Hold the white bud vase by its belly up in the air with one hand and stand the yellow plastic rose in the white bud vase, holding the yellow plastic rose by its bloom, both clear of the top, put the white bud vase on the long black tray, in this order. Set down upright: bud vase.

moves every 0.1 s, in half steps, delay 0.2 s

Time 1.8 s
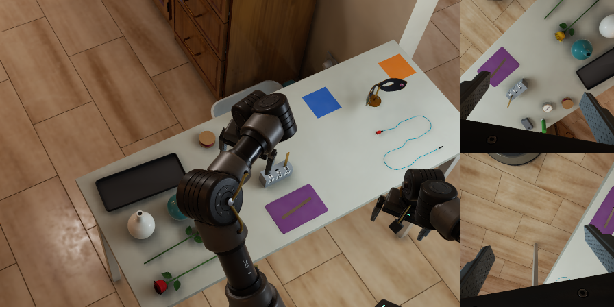C558 R625857422500600500409500541110e654775357 L530841456500600500409500541110e507774396

hold
R500498500502502501500 L497502500500506500500
R499496502500506503500 L493508502503512500500
R497492503501512508500 L483518505506528499500
R495486506500518513500 L474530507510546500500
R491478508502526520500 L467544509513562503500
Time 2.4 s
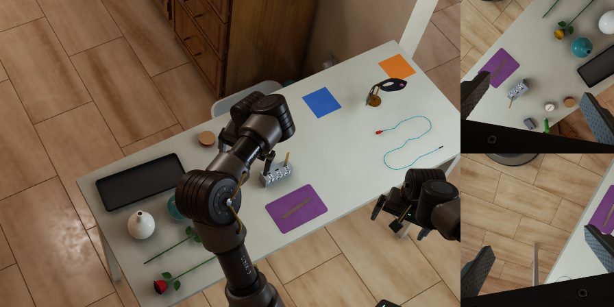C558 R625856422498600500410498544110e656775357 L529842456500600502413499549110e505775395

R488472511501534524500 L461552510516574503500
R487468516502540527500 L460554509519580502500
R488464518502546530491 L461554507520580503491
R484462520500548528500 L462556503522580508500
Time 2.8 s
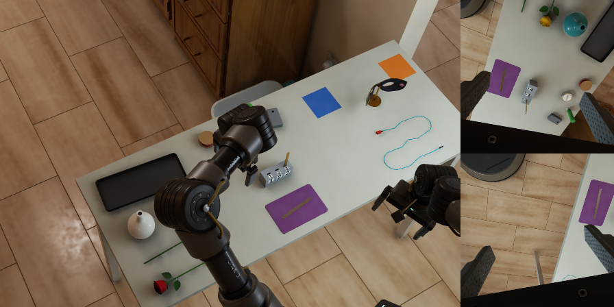C558 R623851425483598504424484563110e667775358 L521852458502599511446492584110e493781392

R484462523500548526483 L463554498521578509483
R483462525498548524500 L464554494521578512500
R483462525498546524491 L465552492522576515491
R484462526498546524500 L468550492522574518500
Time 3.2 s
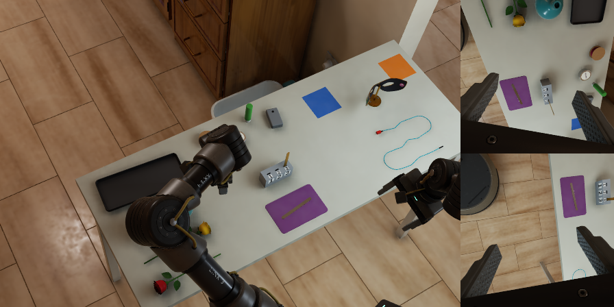C558 R620842430466593513457472586087e677778359 L513865458507597525505475597085e479790387

R484464526498548524492 L469550488522572520491
R486462527497548523500 L472552487525572517500
R484462526497546523491 L478556490526572513491
R483464527498546524500 L482560493527572511500
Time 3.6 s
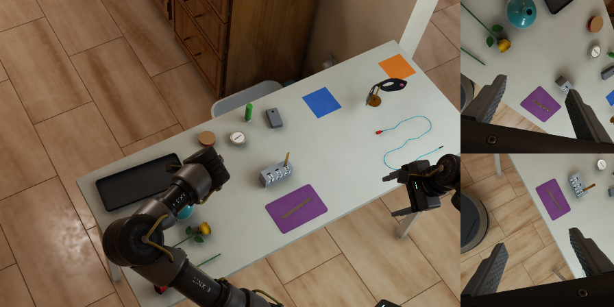C558 R617836434459588523487469594076e682780360 L508874456510593535548465580073e467802381

R483466527500548523495 L488562496526572513494e459566462
R489466527497548523500 L491562495526572516500e470548463
R490466525497548523500 L492562494526570516500
R490468528498548524500 L493564492529570515500
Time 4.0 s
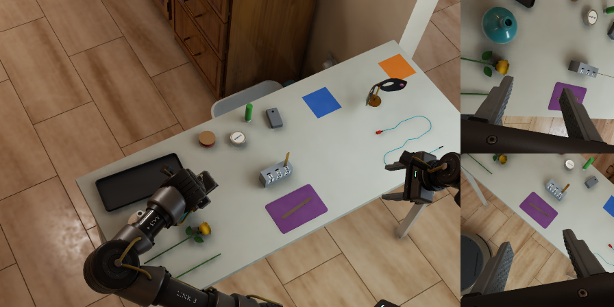C558 R614829440455581536524472593062e684781361 L505886455523588543582459540058e457816373

R486470527498546524500 L493564489530568514500
R486470527498546524500 L493566489530568514500
R489470527498548524500 L493568489530568514500
R492472527500546523500 L494570488532568515500
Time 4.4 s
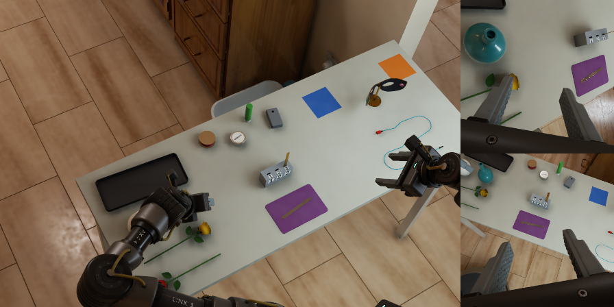C558 R611823446456575550557480580062e684782362 L504899454536581546593465489058e454823367

R493476525498542522500 L496570486532568515500
R492480519498538519500 L494568485532566515500
R493484518499534517500 L493568487530564514500
R496486515500528513500 L494560488527556511500
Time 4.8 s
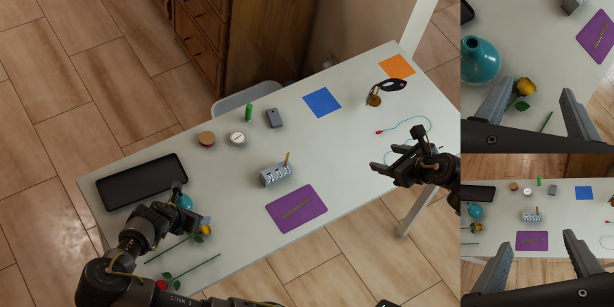C558 R610818450461569561580492559062e680781363 L503913451549576542579482442058e453828369

R497488513501522511500 L496550489522546510500
R498492509501516508500 L498536493517532508500
R499496504501510506500 L499524494511522506500
L501512496506512502500
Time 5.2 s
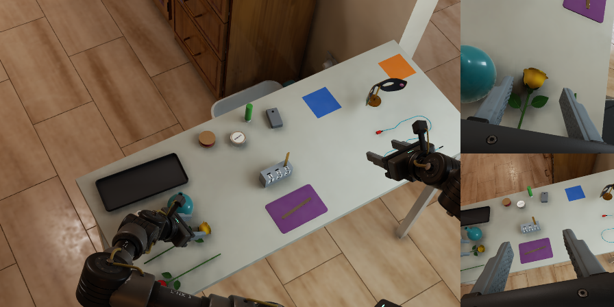C558 R609815453466566567589499546062e677781364 L501924449557573537556497417058e453832374

R500498500499502502500
R501498498 L500500500
R501498498500500500500
hold
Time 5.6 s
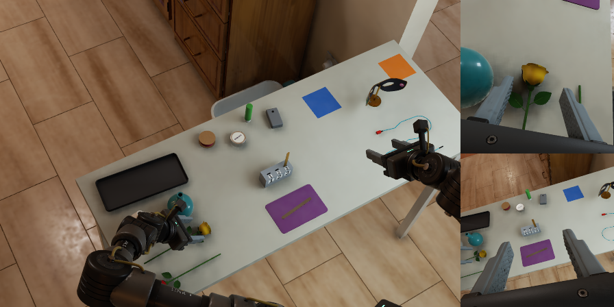C558 R609815453467566568590500543062e676781364 L501925449559573536552500414058e453832375

L502502501
L511514509
L522528518
L533542526
L537546530
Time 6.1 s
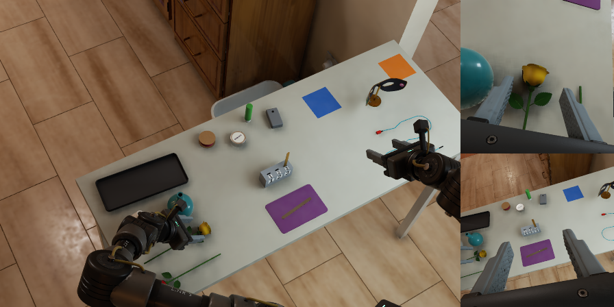C558 R609815453467566568590500544062e676781364 L503927450558573536552500415058e453835378

L534542528
L528532520500498500488
L517518508
L507508503
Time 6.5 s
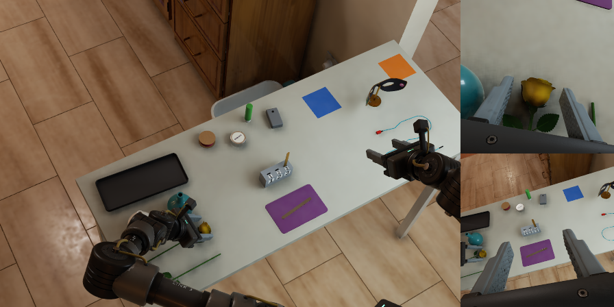C558 R609815454467566568590500544062e676781364 L509936455559573535552500415058e454842385

hold
hold
L500500500500500500488
hold
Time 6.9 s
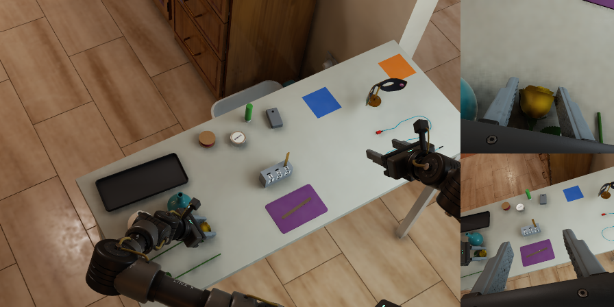C558 R609815453467566568590500544062e676781364 L511937456558573536553500415046e455843386

hold
hold
L501490498501500498500
L501474498503500497500
L500440497506502489500
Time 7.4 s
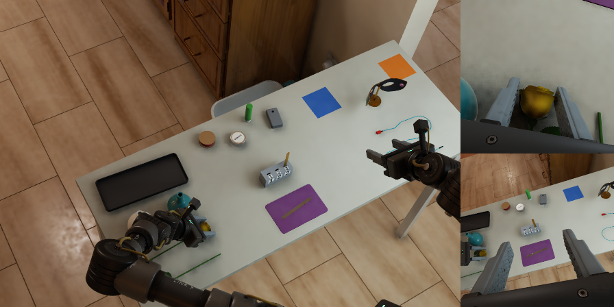C558 R609815453467566568590500544062e676781364 L511937456559573536553500415043e455843386

L497408495511502480500e489466450
L495384493513502477500
L495378491514502476500
L492374491514502476500
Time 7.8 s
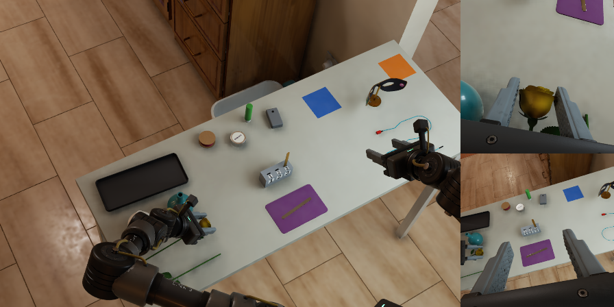C558 R609815454467566568590500544062e676781364 L511924456565566539552500415043e453837378

L489376491512502476500
L489376491512502476500
L489376488513502477500e497488436
L493374489514502476500
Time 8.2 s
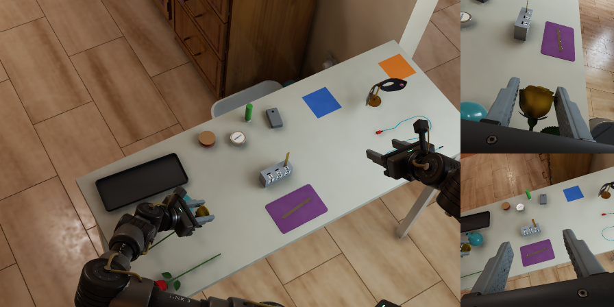C558 R609815453467566568590500544062e676781364 L509899454574551543551499414043e452829365

L499374492514502476500
L517376495514502476500
L534380499513502477500
L552386503513502474500
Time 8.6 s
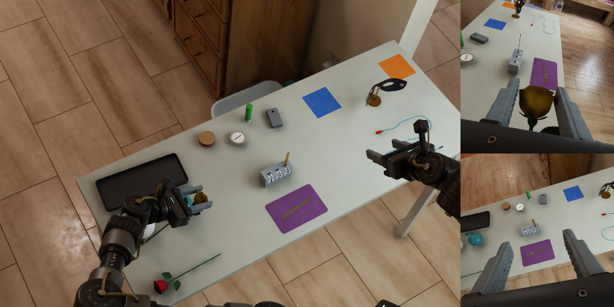C558 R609815453467566568590500544062e676781364 L508874452582534547550499413043e451829354

L567394505513502474500
L581406508513502477500
L591418511512502479500
L598428515512502479500
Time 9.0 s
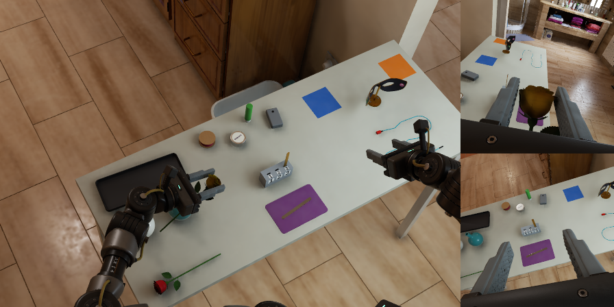C558 R609815453467566568590500544062e676781364 L519852453586516548549498413043e451832353

L604438517511500480500
L607448517509500482500
L611454518511500483500
L613460519511500483500
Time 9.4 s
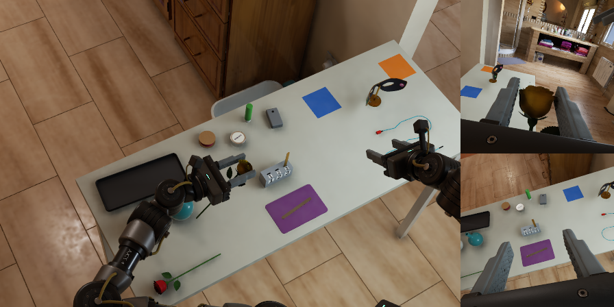C558 R609815453467566568590500544062e676781364 L539838456588501548548498412043e450837365

L613464519508500483500
L616468519508502483500
L617472517509502482500
L616476519511500483500
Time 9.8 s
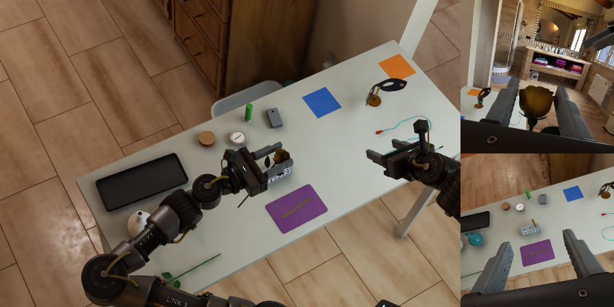C558 R609815453467566568590500544062e676781364 L561830459588487547547498412043e455845387

L616480519511500480500
L618480516512500479500e587554629
L615482513513500477500
L603480509516500474500
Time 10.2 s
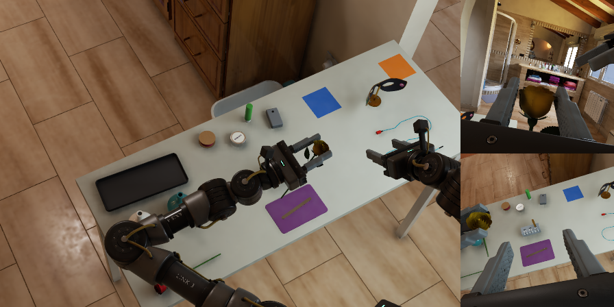C558 R609815453467566568590500544062e676781363 L584825462585472544545498411043e469855413

L587484503515502471500
L562488496517502470500
L537490492515502471500
L516494490514500476500
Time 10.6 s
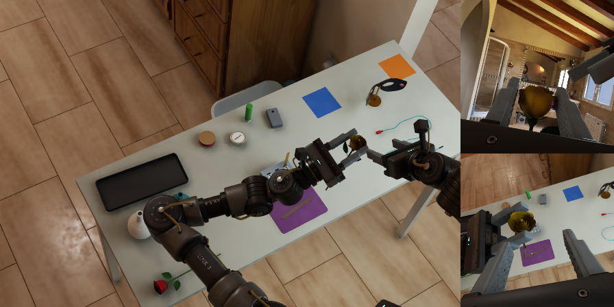C558 R609815453467566568590500544062e676781363 L604821464579454539544499410043e490868430

L505496491509500482500
L499498494506500489500
hold
hold
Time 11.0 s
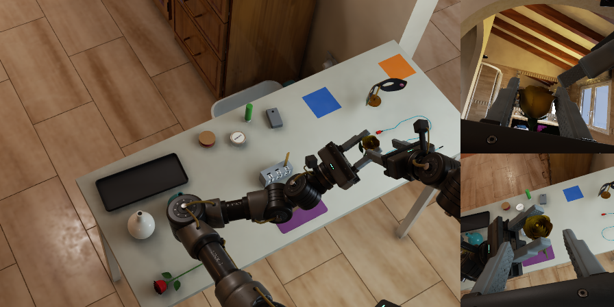C558 R609815453467566568590500544062e676781363 L607820462571439535544500410043e497877433

hold
R495510509
R491520521
R485532532
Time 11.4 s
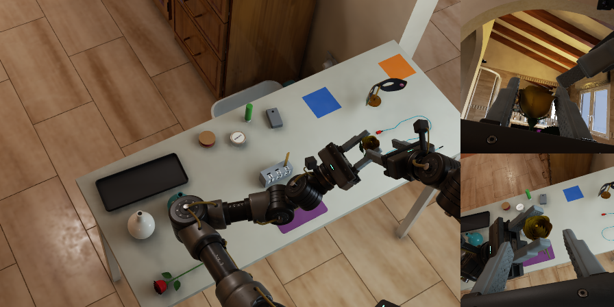C558 R609815454467566568590500544062e676782364 L607820462571438534544500410043e497877433

R480536538
R482534535
R487524526500500500486
R494514513
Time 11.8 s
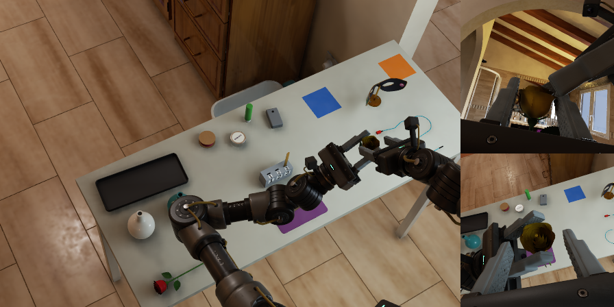C558 R605822461467566568590500544062e671786369 L607820462571438534544500410043e497877433

R498506506
hold
hold
R500498500500500500486
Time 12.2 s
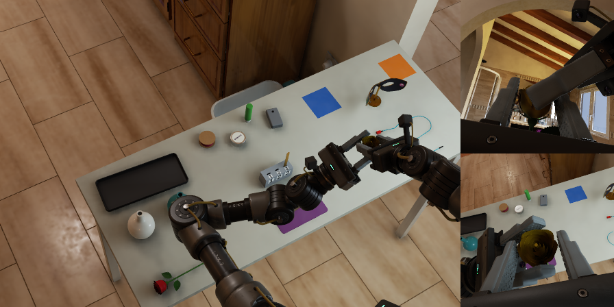C558 R604824463467566568590500544048e670787371 L607820462571438534544500410043e497877433

hold
hold
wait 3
L501500498500500500519
hold
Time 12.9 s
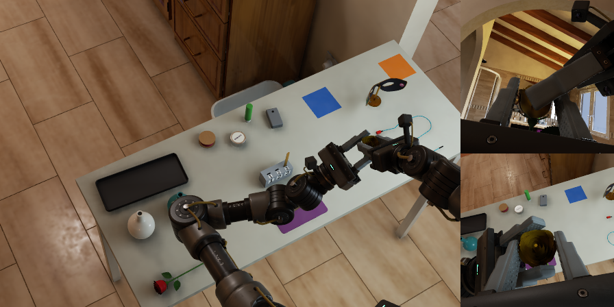C558 R604824463467566568590500544042e670787371 L607820462571438534544500410043e497877433

hold
hold
L500500500
hold
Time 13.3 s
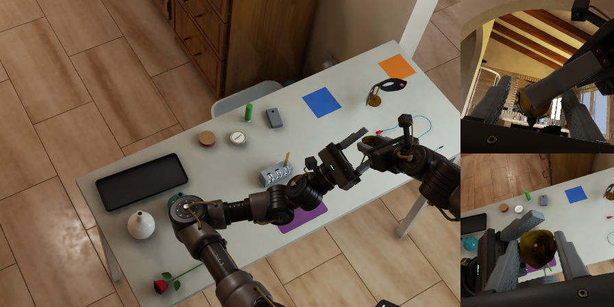C558 R604824463467566568590500544042e670787371 L607820462571438534544500410062e497877433

L491508495
L476520488
L454538481499502502500
R498500499 L431554478499502504500
L413564484500506510500
L403566496499508514500
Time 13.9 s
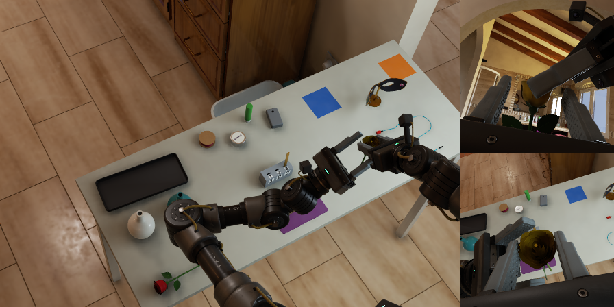C558 R605824463467566568590500544042e670787371 L601825459571439534543500410062e488877426

L401564508497510520500
L399562511494508523500
L394562510490504525500
L394562504487500526500
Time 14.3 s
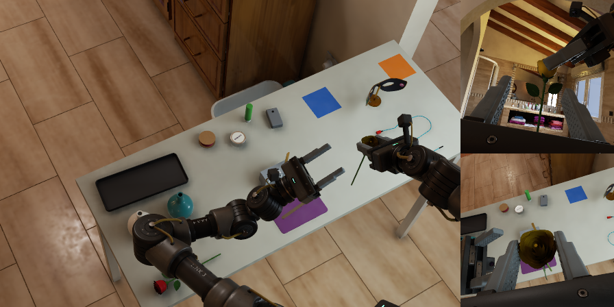C558 R604824463467566568590500544042e670787371 L582838459579448531538503408062e468866410

L394562497484496526508
L391562492483492527500
L392562488482488526517
L392562485481484523500e480416425
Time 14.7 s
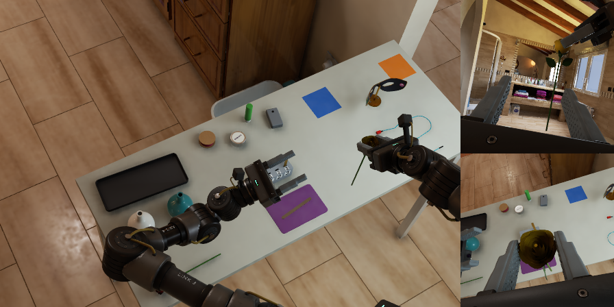C558 R604824463467566568590500544042e670787371 L561851460587466536539501408066e457847393

L393562483481482523508
L391562482480480522500
L391564479480480522508
L391564476480478522500
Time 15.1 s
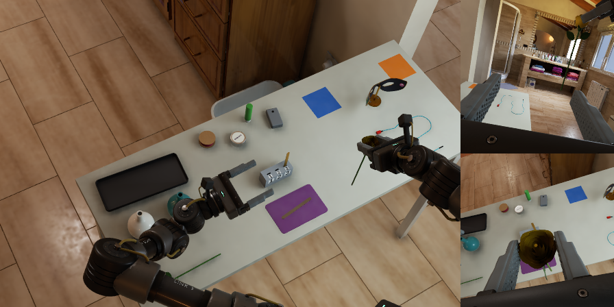C558 R604824463467566568590500544042e670787371 L539863457586486549549497413087e454831379

L391564476481478521509
L392564475481478521500
L392566475482478519505
L389566475482476519500
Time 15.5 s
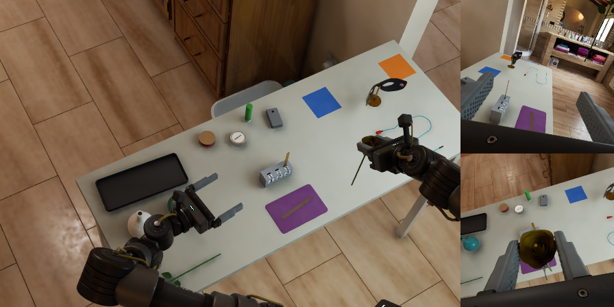C558 R604824463467566568590500544042e670787371 L517876452579505561562493422104e455820371

L389566475482476519500
L389566475483476517500
L390566474483478517500
L390566474483478517500
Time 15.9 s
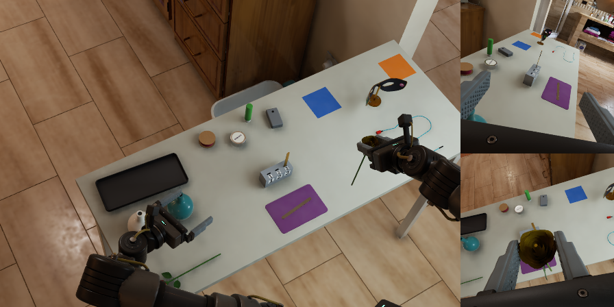C558 R604824463467566568590500544042e670787371 L495889447566523571574493433109e456817367

L390566474483476517500
L393568473485476516500
L400570474486478514500
L411570477487482513500
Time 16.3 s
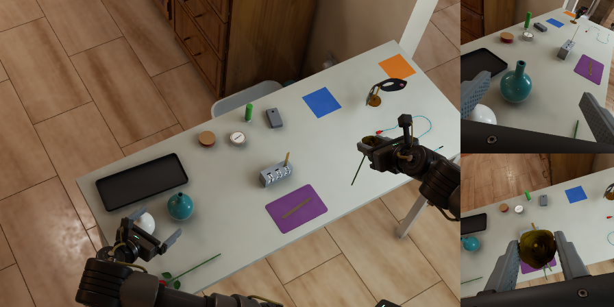C558 R604824463467566568590500544042e670787371 L473902442551538577584496446109e455820366

L427566482488484511500
L446556487492488509500
L468540492495492506500
L487524497
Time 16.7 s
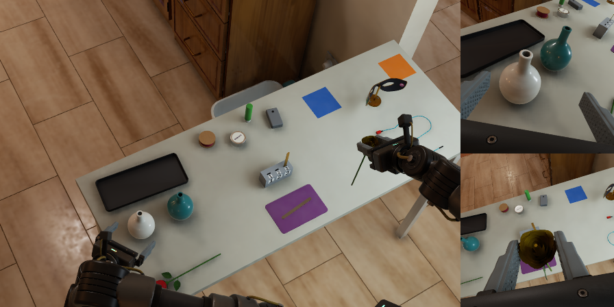C558 R604824463467566568590500544042e670787371 L455917437537549579591499457109e453827368

L497510497
hold
hold
hold
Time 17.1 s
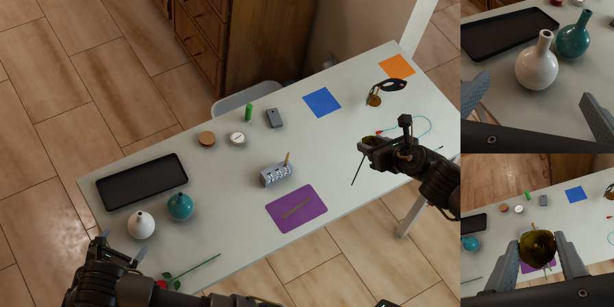C558 R604824463467566568590500544042e670787371 L453920437536550579591500459109e452829369

L507510513
L515520533
L525534556
L530542568
L535544572
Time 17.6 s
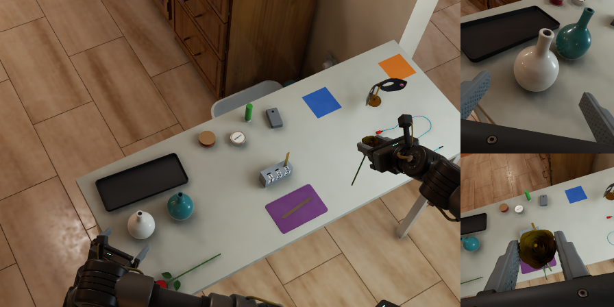C558 R604824463467566568590500544042e670787371 L455922441536550579591500459109e452832372

L530540565
L522530549
L516520534500498500479
L509510520
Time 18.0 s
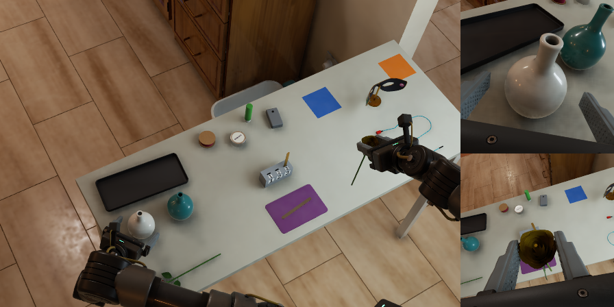C558 R604824463467566568590500544042e670787371 L461931454536550579591500459109e453840380

L505504509500500500500
hold
hold
L500500500500500500481
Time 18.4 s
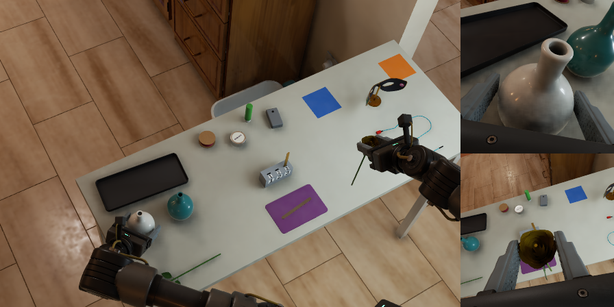C558 R604824463467566568590500544042e670787371 L463933458536550579591500459088e453842381

hold
hold
hold
hold
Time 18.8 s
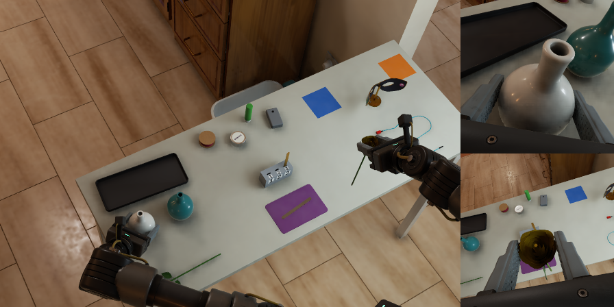C558 R604824463467566568590500544042e670787371 L463933458536550579591500459079e453842381

hold
L500484500
L500466500
L500434500
L503408497
L501390496e505418443
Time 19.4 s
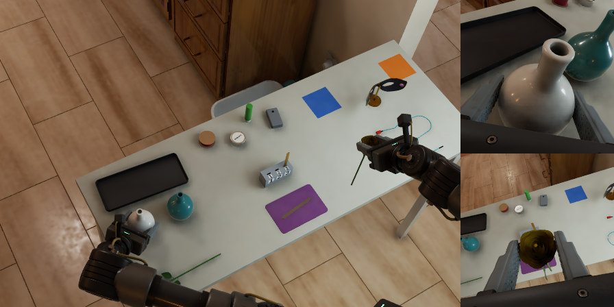C558 R604824463467566568590500544042e670787371 L463927458536550579591500459079e453837378

L503388497
L513406500500506500500
L527430501500514500500
L552460503500524500500
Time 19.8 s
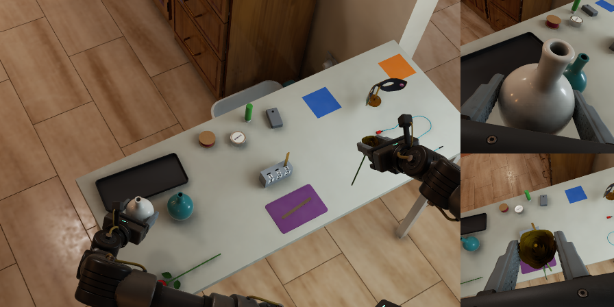C558 R604824463467566568590500544042e670787371 L465905458537550578590500457079e455821368

L576484502500530500500
L601496502501532498500
L618498503501532498500
L624498502500534500500
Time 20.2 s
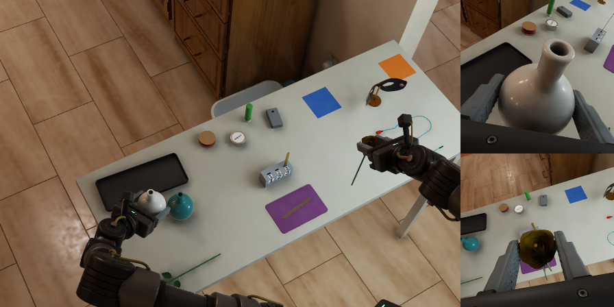C558 R604824463467566568590500544042e670787371 L478902458550550571582500442079e456817370

L624498502500534500500
L624498502500534500500
L624498502500532500500
L622498501500532500500
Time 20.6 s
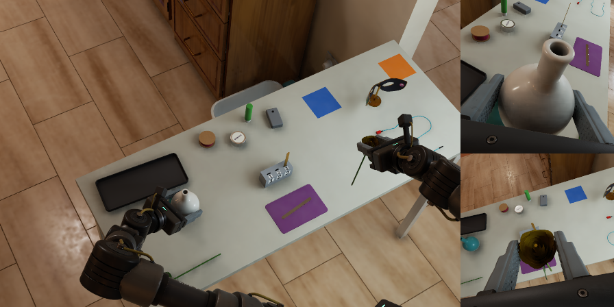C558 R604824463467566568590500544042e670787371 L503902459565550557566500425079e458818376

L622498501500532500500
L622498501500534500500
L621498502500534500500
L624498502500534500500
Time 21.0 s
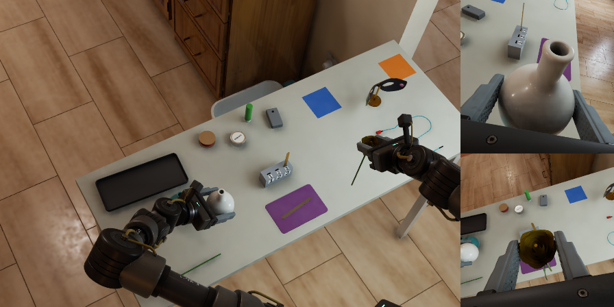C558 R604824463467566568590500544042e670787371 L527902459576550541548500412079e458823385

L621498502500532500500
L621498502500532500500
L620496501500532500500
L618496503501532498500e540690571
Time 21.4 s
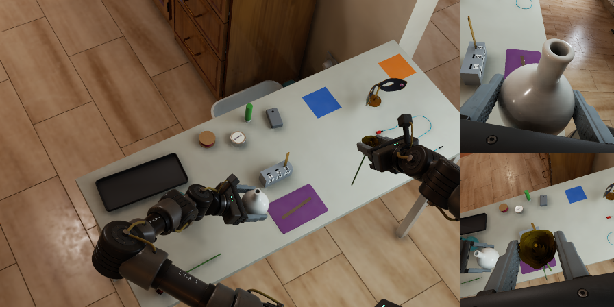C558 R604824463467566568590500544042e670787371 L552902459583550523526500403079e459840396

L618496503501532498500e574678587
L621496502500532500500e599632600
L625498501499532502500e614588604
L624498499500532503500
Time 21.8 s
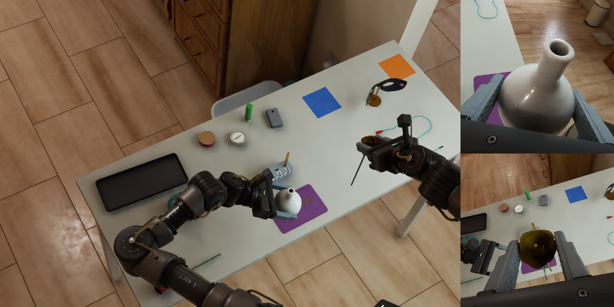C558 R604824463467566568590500544042e670787371 L575902460587549504504500400079e472874412

L621496500502534501500
L608490500500534500500
L591488499500532500500
L562486499500526500500
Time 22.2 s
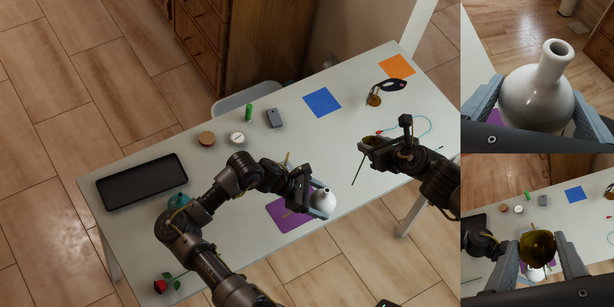C558 R604824463467566568590500544042e670787371 L599901460585550483481500402079e496881430

L540488499500518500500e551478533
L517492498500510500500
hold
hold
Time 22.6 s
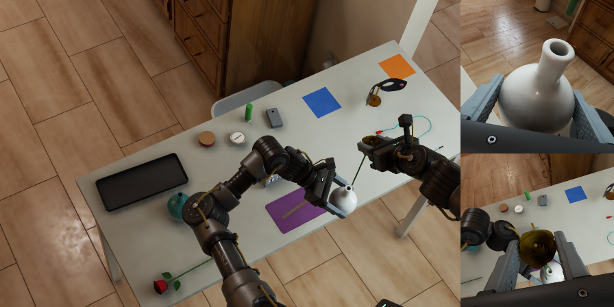C558 R604824463467566568590500544042e670787371 L609899460582550471467500406079e508878438

hold
L500500500
R501502498
R501506498502500501500
R501514498
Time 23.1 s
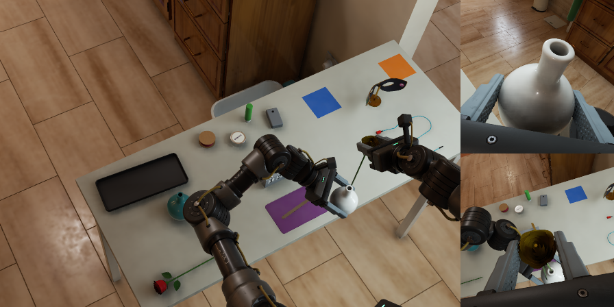C558 R604824463467566568590500544042e670787371 L609899460582550471467500406079e508878438

R501522498
R501530498
R500536500
R500546500
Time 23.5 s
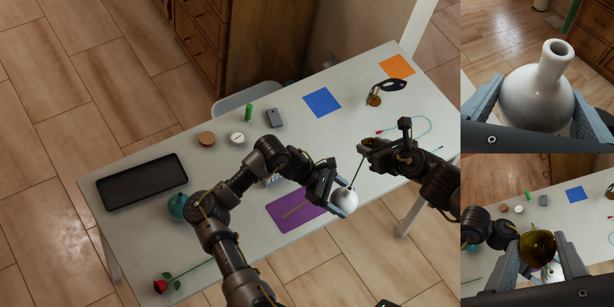C558 R604827463467565568590500544042e672789372 L609899460582550471467500406079e508878438

R500562500
R500572497e516526518
R501576498e515530520
R501570498e513530518
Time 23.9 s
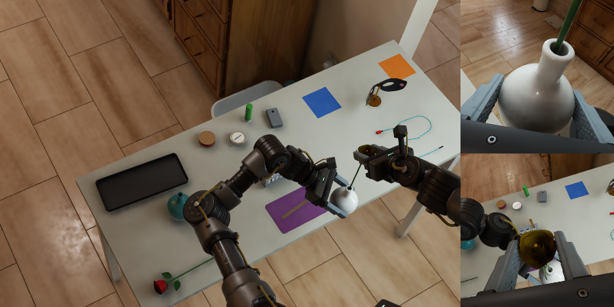C558 R604838463467565568590500544042e675794376 L609899460582550471467500406079e508878438

R500560497e509528518
R498542499
R500528500
R501514498
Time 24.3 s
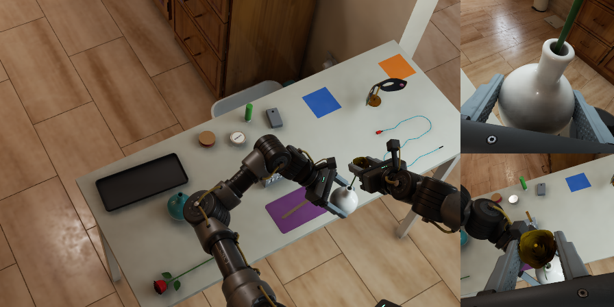C558 R604851463467565568590500544042e677799379 L609899460582550471467500406079e508878438

hold
hold
hold
R500500500
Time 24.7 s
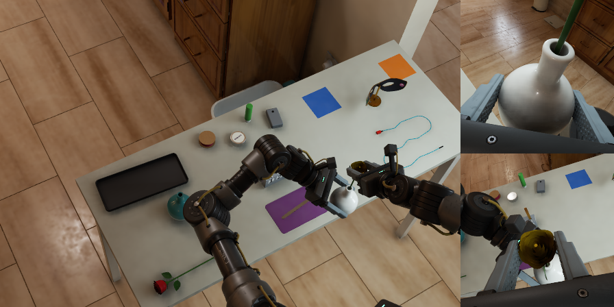C558 R604854463467565568590500544042e677800379 L609899460582550471467500406079e508878438

hold
R500500500500500500530
hold
hold
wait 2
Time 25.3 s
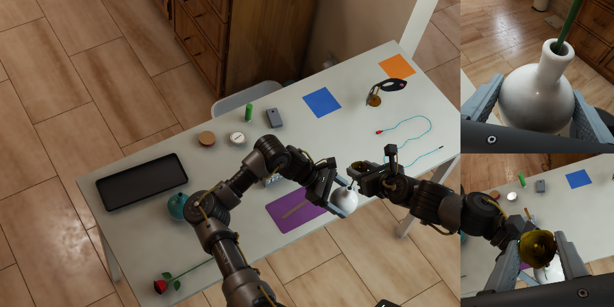C558 R604854463467565568590500544057e677800380 L609899460582550471467500406079e508878438

hold
hold
R500498497
R505492491
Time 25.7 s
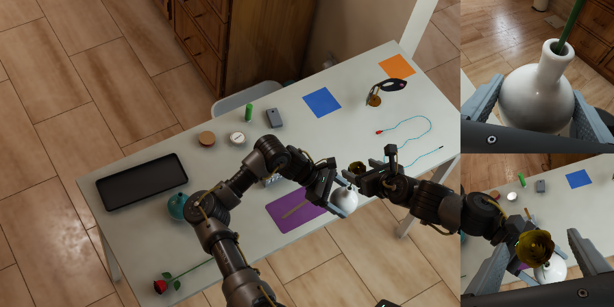C558 R604854463467565568590500544072e677800380 L609899460582550471467500406079e508878438

R510480478
R520464462 L500498500500498500500
R526450449 L497498500
R528444443 L486498502500492500500
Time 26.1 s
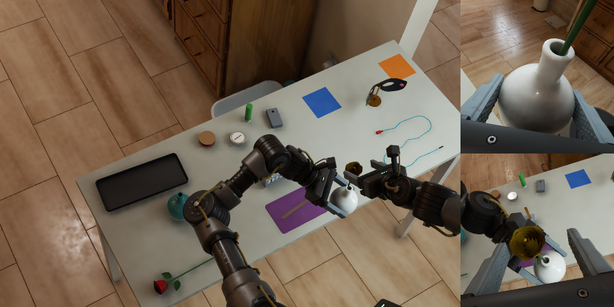C558 R606851459467565568590500544072e680797377 L609899460582550471467500406079e508878438

R527448444 L468498508500484500500
R519460457 L442498515500476500500
R510476475 L416498522500472500500
R503490490 L400498525500470500500
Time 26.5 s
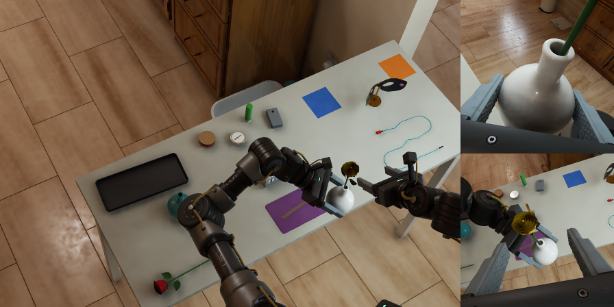C558 R611841449467565568590500544072e687790369 L603899461584550480476500403079e501879434

L393498527500470500500
L389500529500470500500
L389498529501470498500
L389498526500470500500
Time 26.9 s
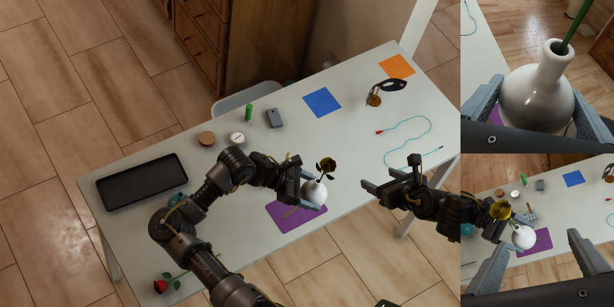C558 R612839448467565568590500544072e688789368 L582899467586550498497500400079e482876422

L389498526500470500500
L388498528500470500500
L388500528500470500500
L388500528500470500500
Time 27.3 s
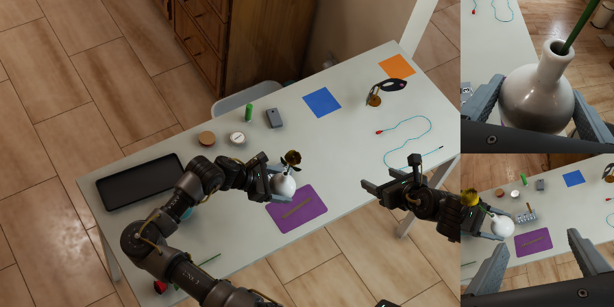C558 R612839447467565568590500544072e688789368 L560899473585550516518500402079e467865408

L389498526500470500500
L389498526500470500500
L388498528501470498500
L389498529501470498500
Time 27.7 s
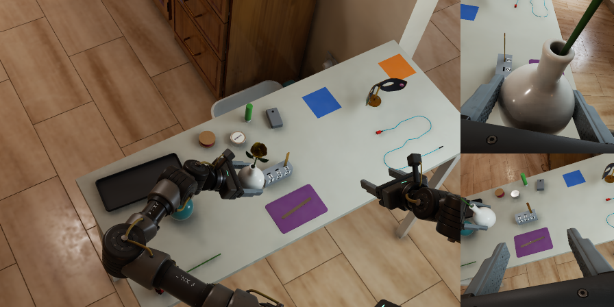C558 R612839447467565568590500544072e688789368 L537899479580550533538499408079e459844397

L385498531502470501500
L385498528502470501500
L388498525500470500500
L386500527500470500500
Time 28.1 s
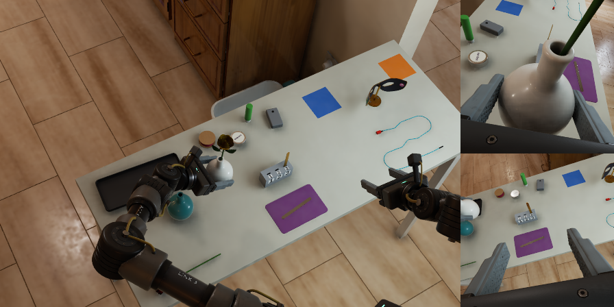C558 R612840448467565568590500544072e688789368 L514899485572550549556500417079e458834392

L388498528500470500500
L388500528500468500500
L388498528500468500500
L389502526502470501500
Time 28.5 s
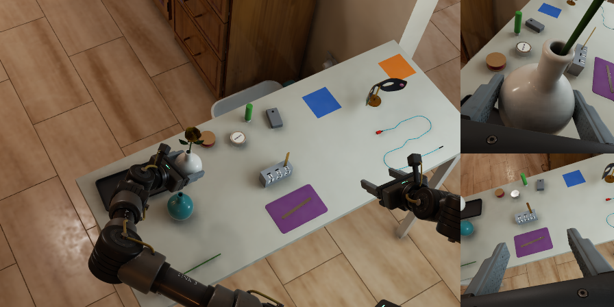C558 R612839448467565568590500544072e688789368 L492899490560550562572499431079e457832389

L389508526502470501500
L399528524500470500500
L414552521500470500500
L439576515500474500500
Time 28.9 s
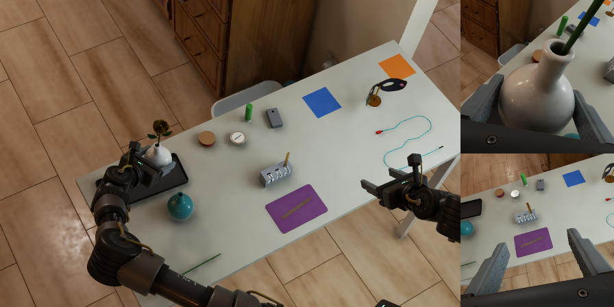C558 R612839447467565568590500544072e688789368 L470901496546550573585500447079e457836389

L465594508500482500500
L485598503
L497590500502496501500
L503572500
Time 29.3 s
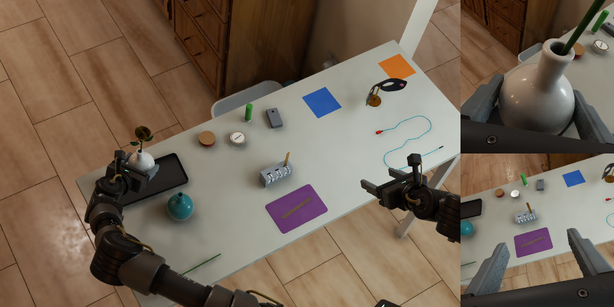C558 R612839447467565568590500544072e688789368 L461918498536550578591499458079e457847393

L503554500
L501534498
L501520498
L501510498
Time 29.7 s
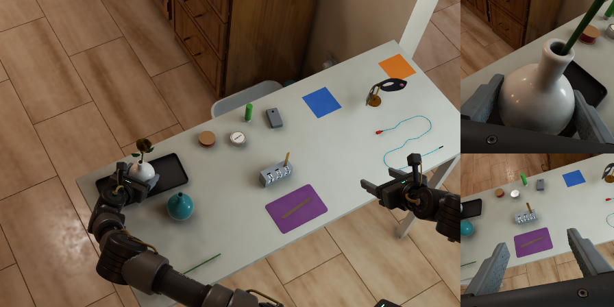C558 R612839448467565568590500544072e688789368 L461930498535550579591500459079e459856397

L501506498
hold
hold
L500500500500500500531
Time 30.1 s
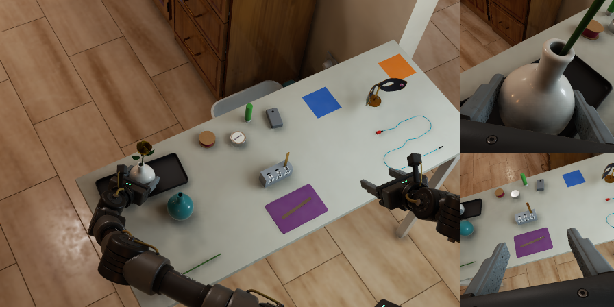C558 R612839447467565568590500544072e688789368 L461932498535550579591500459079e459858397

hold
hold
hold
hold
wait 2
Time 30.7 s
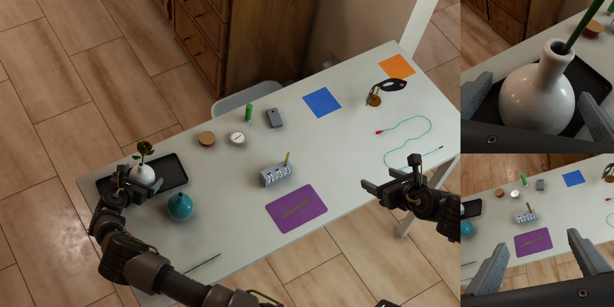C558 R612839447467565568590500544072e688789368 L461932498535550579591500459110e459858397

hold
L501498496
L494490485
L488480470
L481468454
L475458442
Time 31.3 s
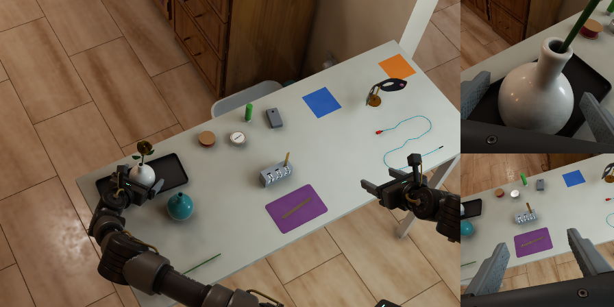C558 R612840448467565568590500544072e688789368 L460931496535550579591500459110e458855396

L474442440
L477434446e490430464
L484434462e494438467
L492440478
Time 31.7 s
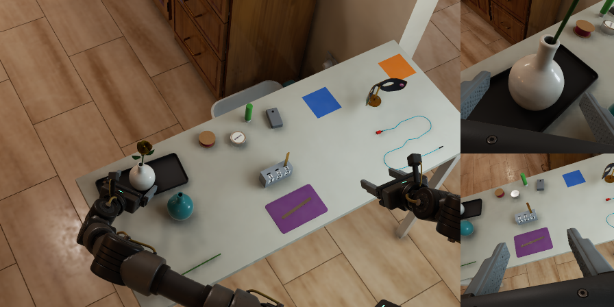C558 R612839447467565568590500544072e688789368 L455922485535550579591500459110e456842390

L498456490
L500472497
L500488500
hold
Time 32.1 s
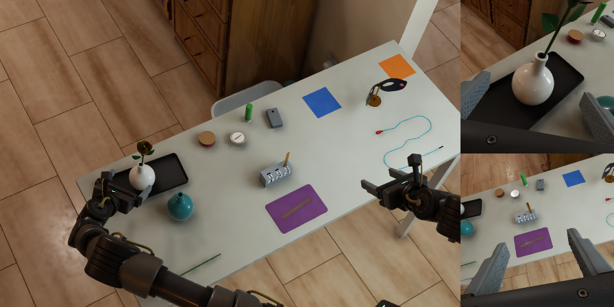C558 R612839447467565568590500544072e688789368 L453911481535550579591500459110e456834386

L500498500
hold
hold
hold
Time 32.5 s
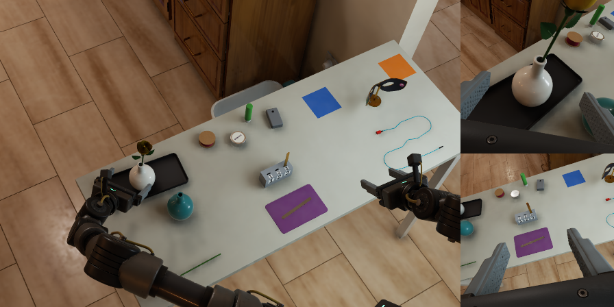C558 R612839447467565568590500544072e688789368 L453910481535550579591500459110e456833386

hold
hold
hold
hold
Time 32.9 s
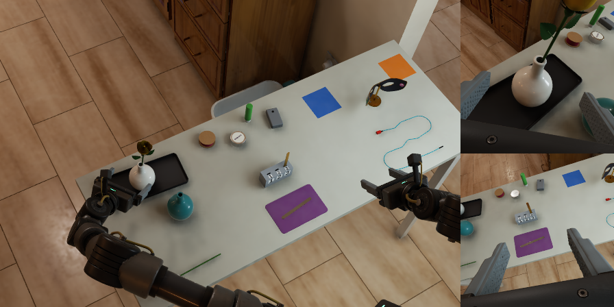C558 R612839447467565568590500544072e688789368 L453910481535550579591500459110e456833386

hold
hold
hold
hold
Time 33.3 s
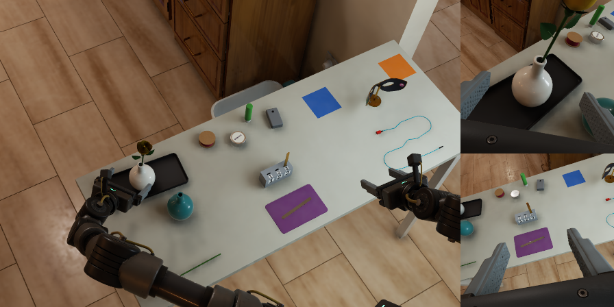C558 R612839447467565568590500544072e688789368 L453910481535550579591500459110e456833386

done
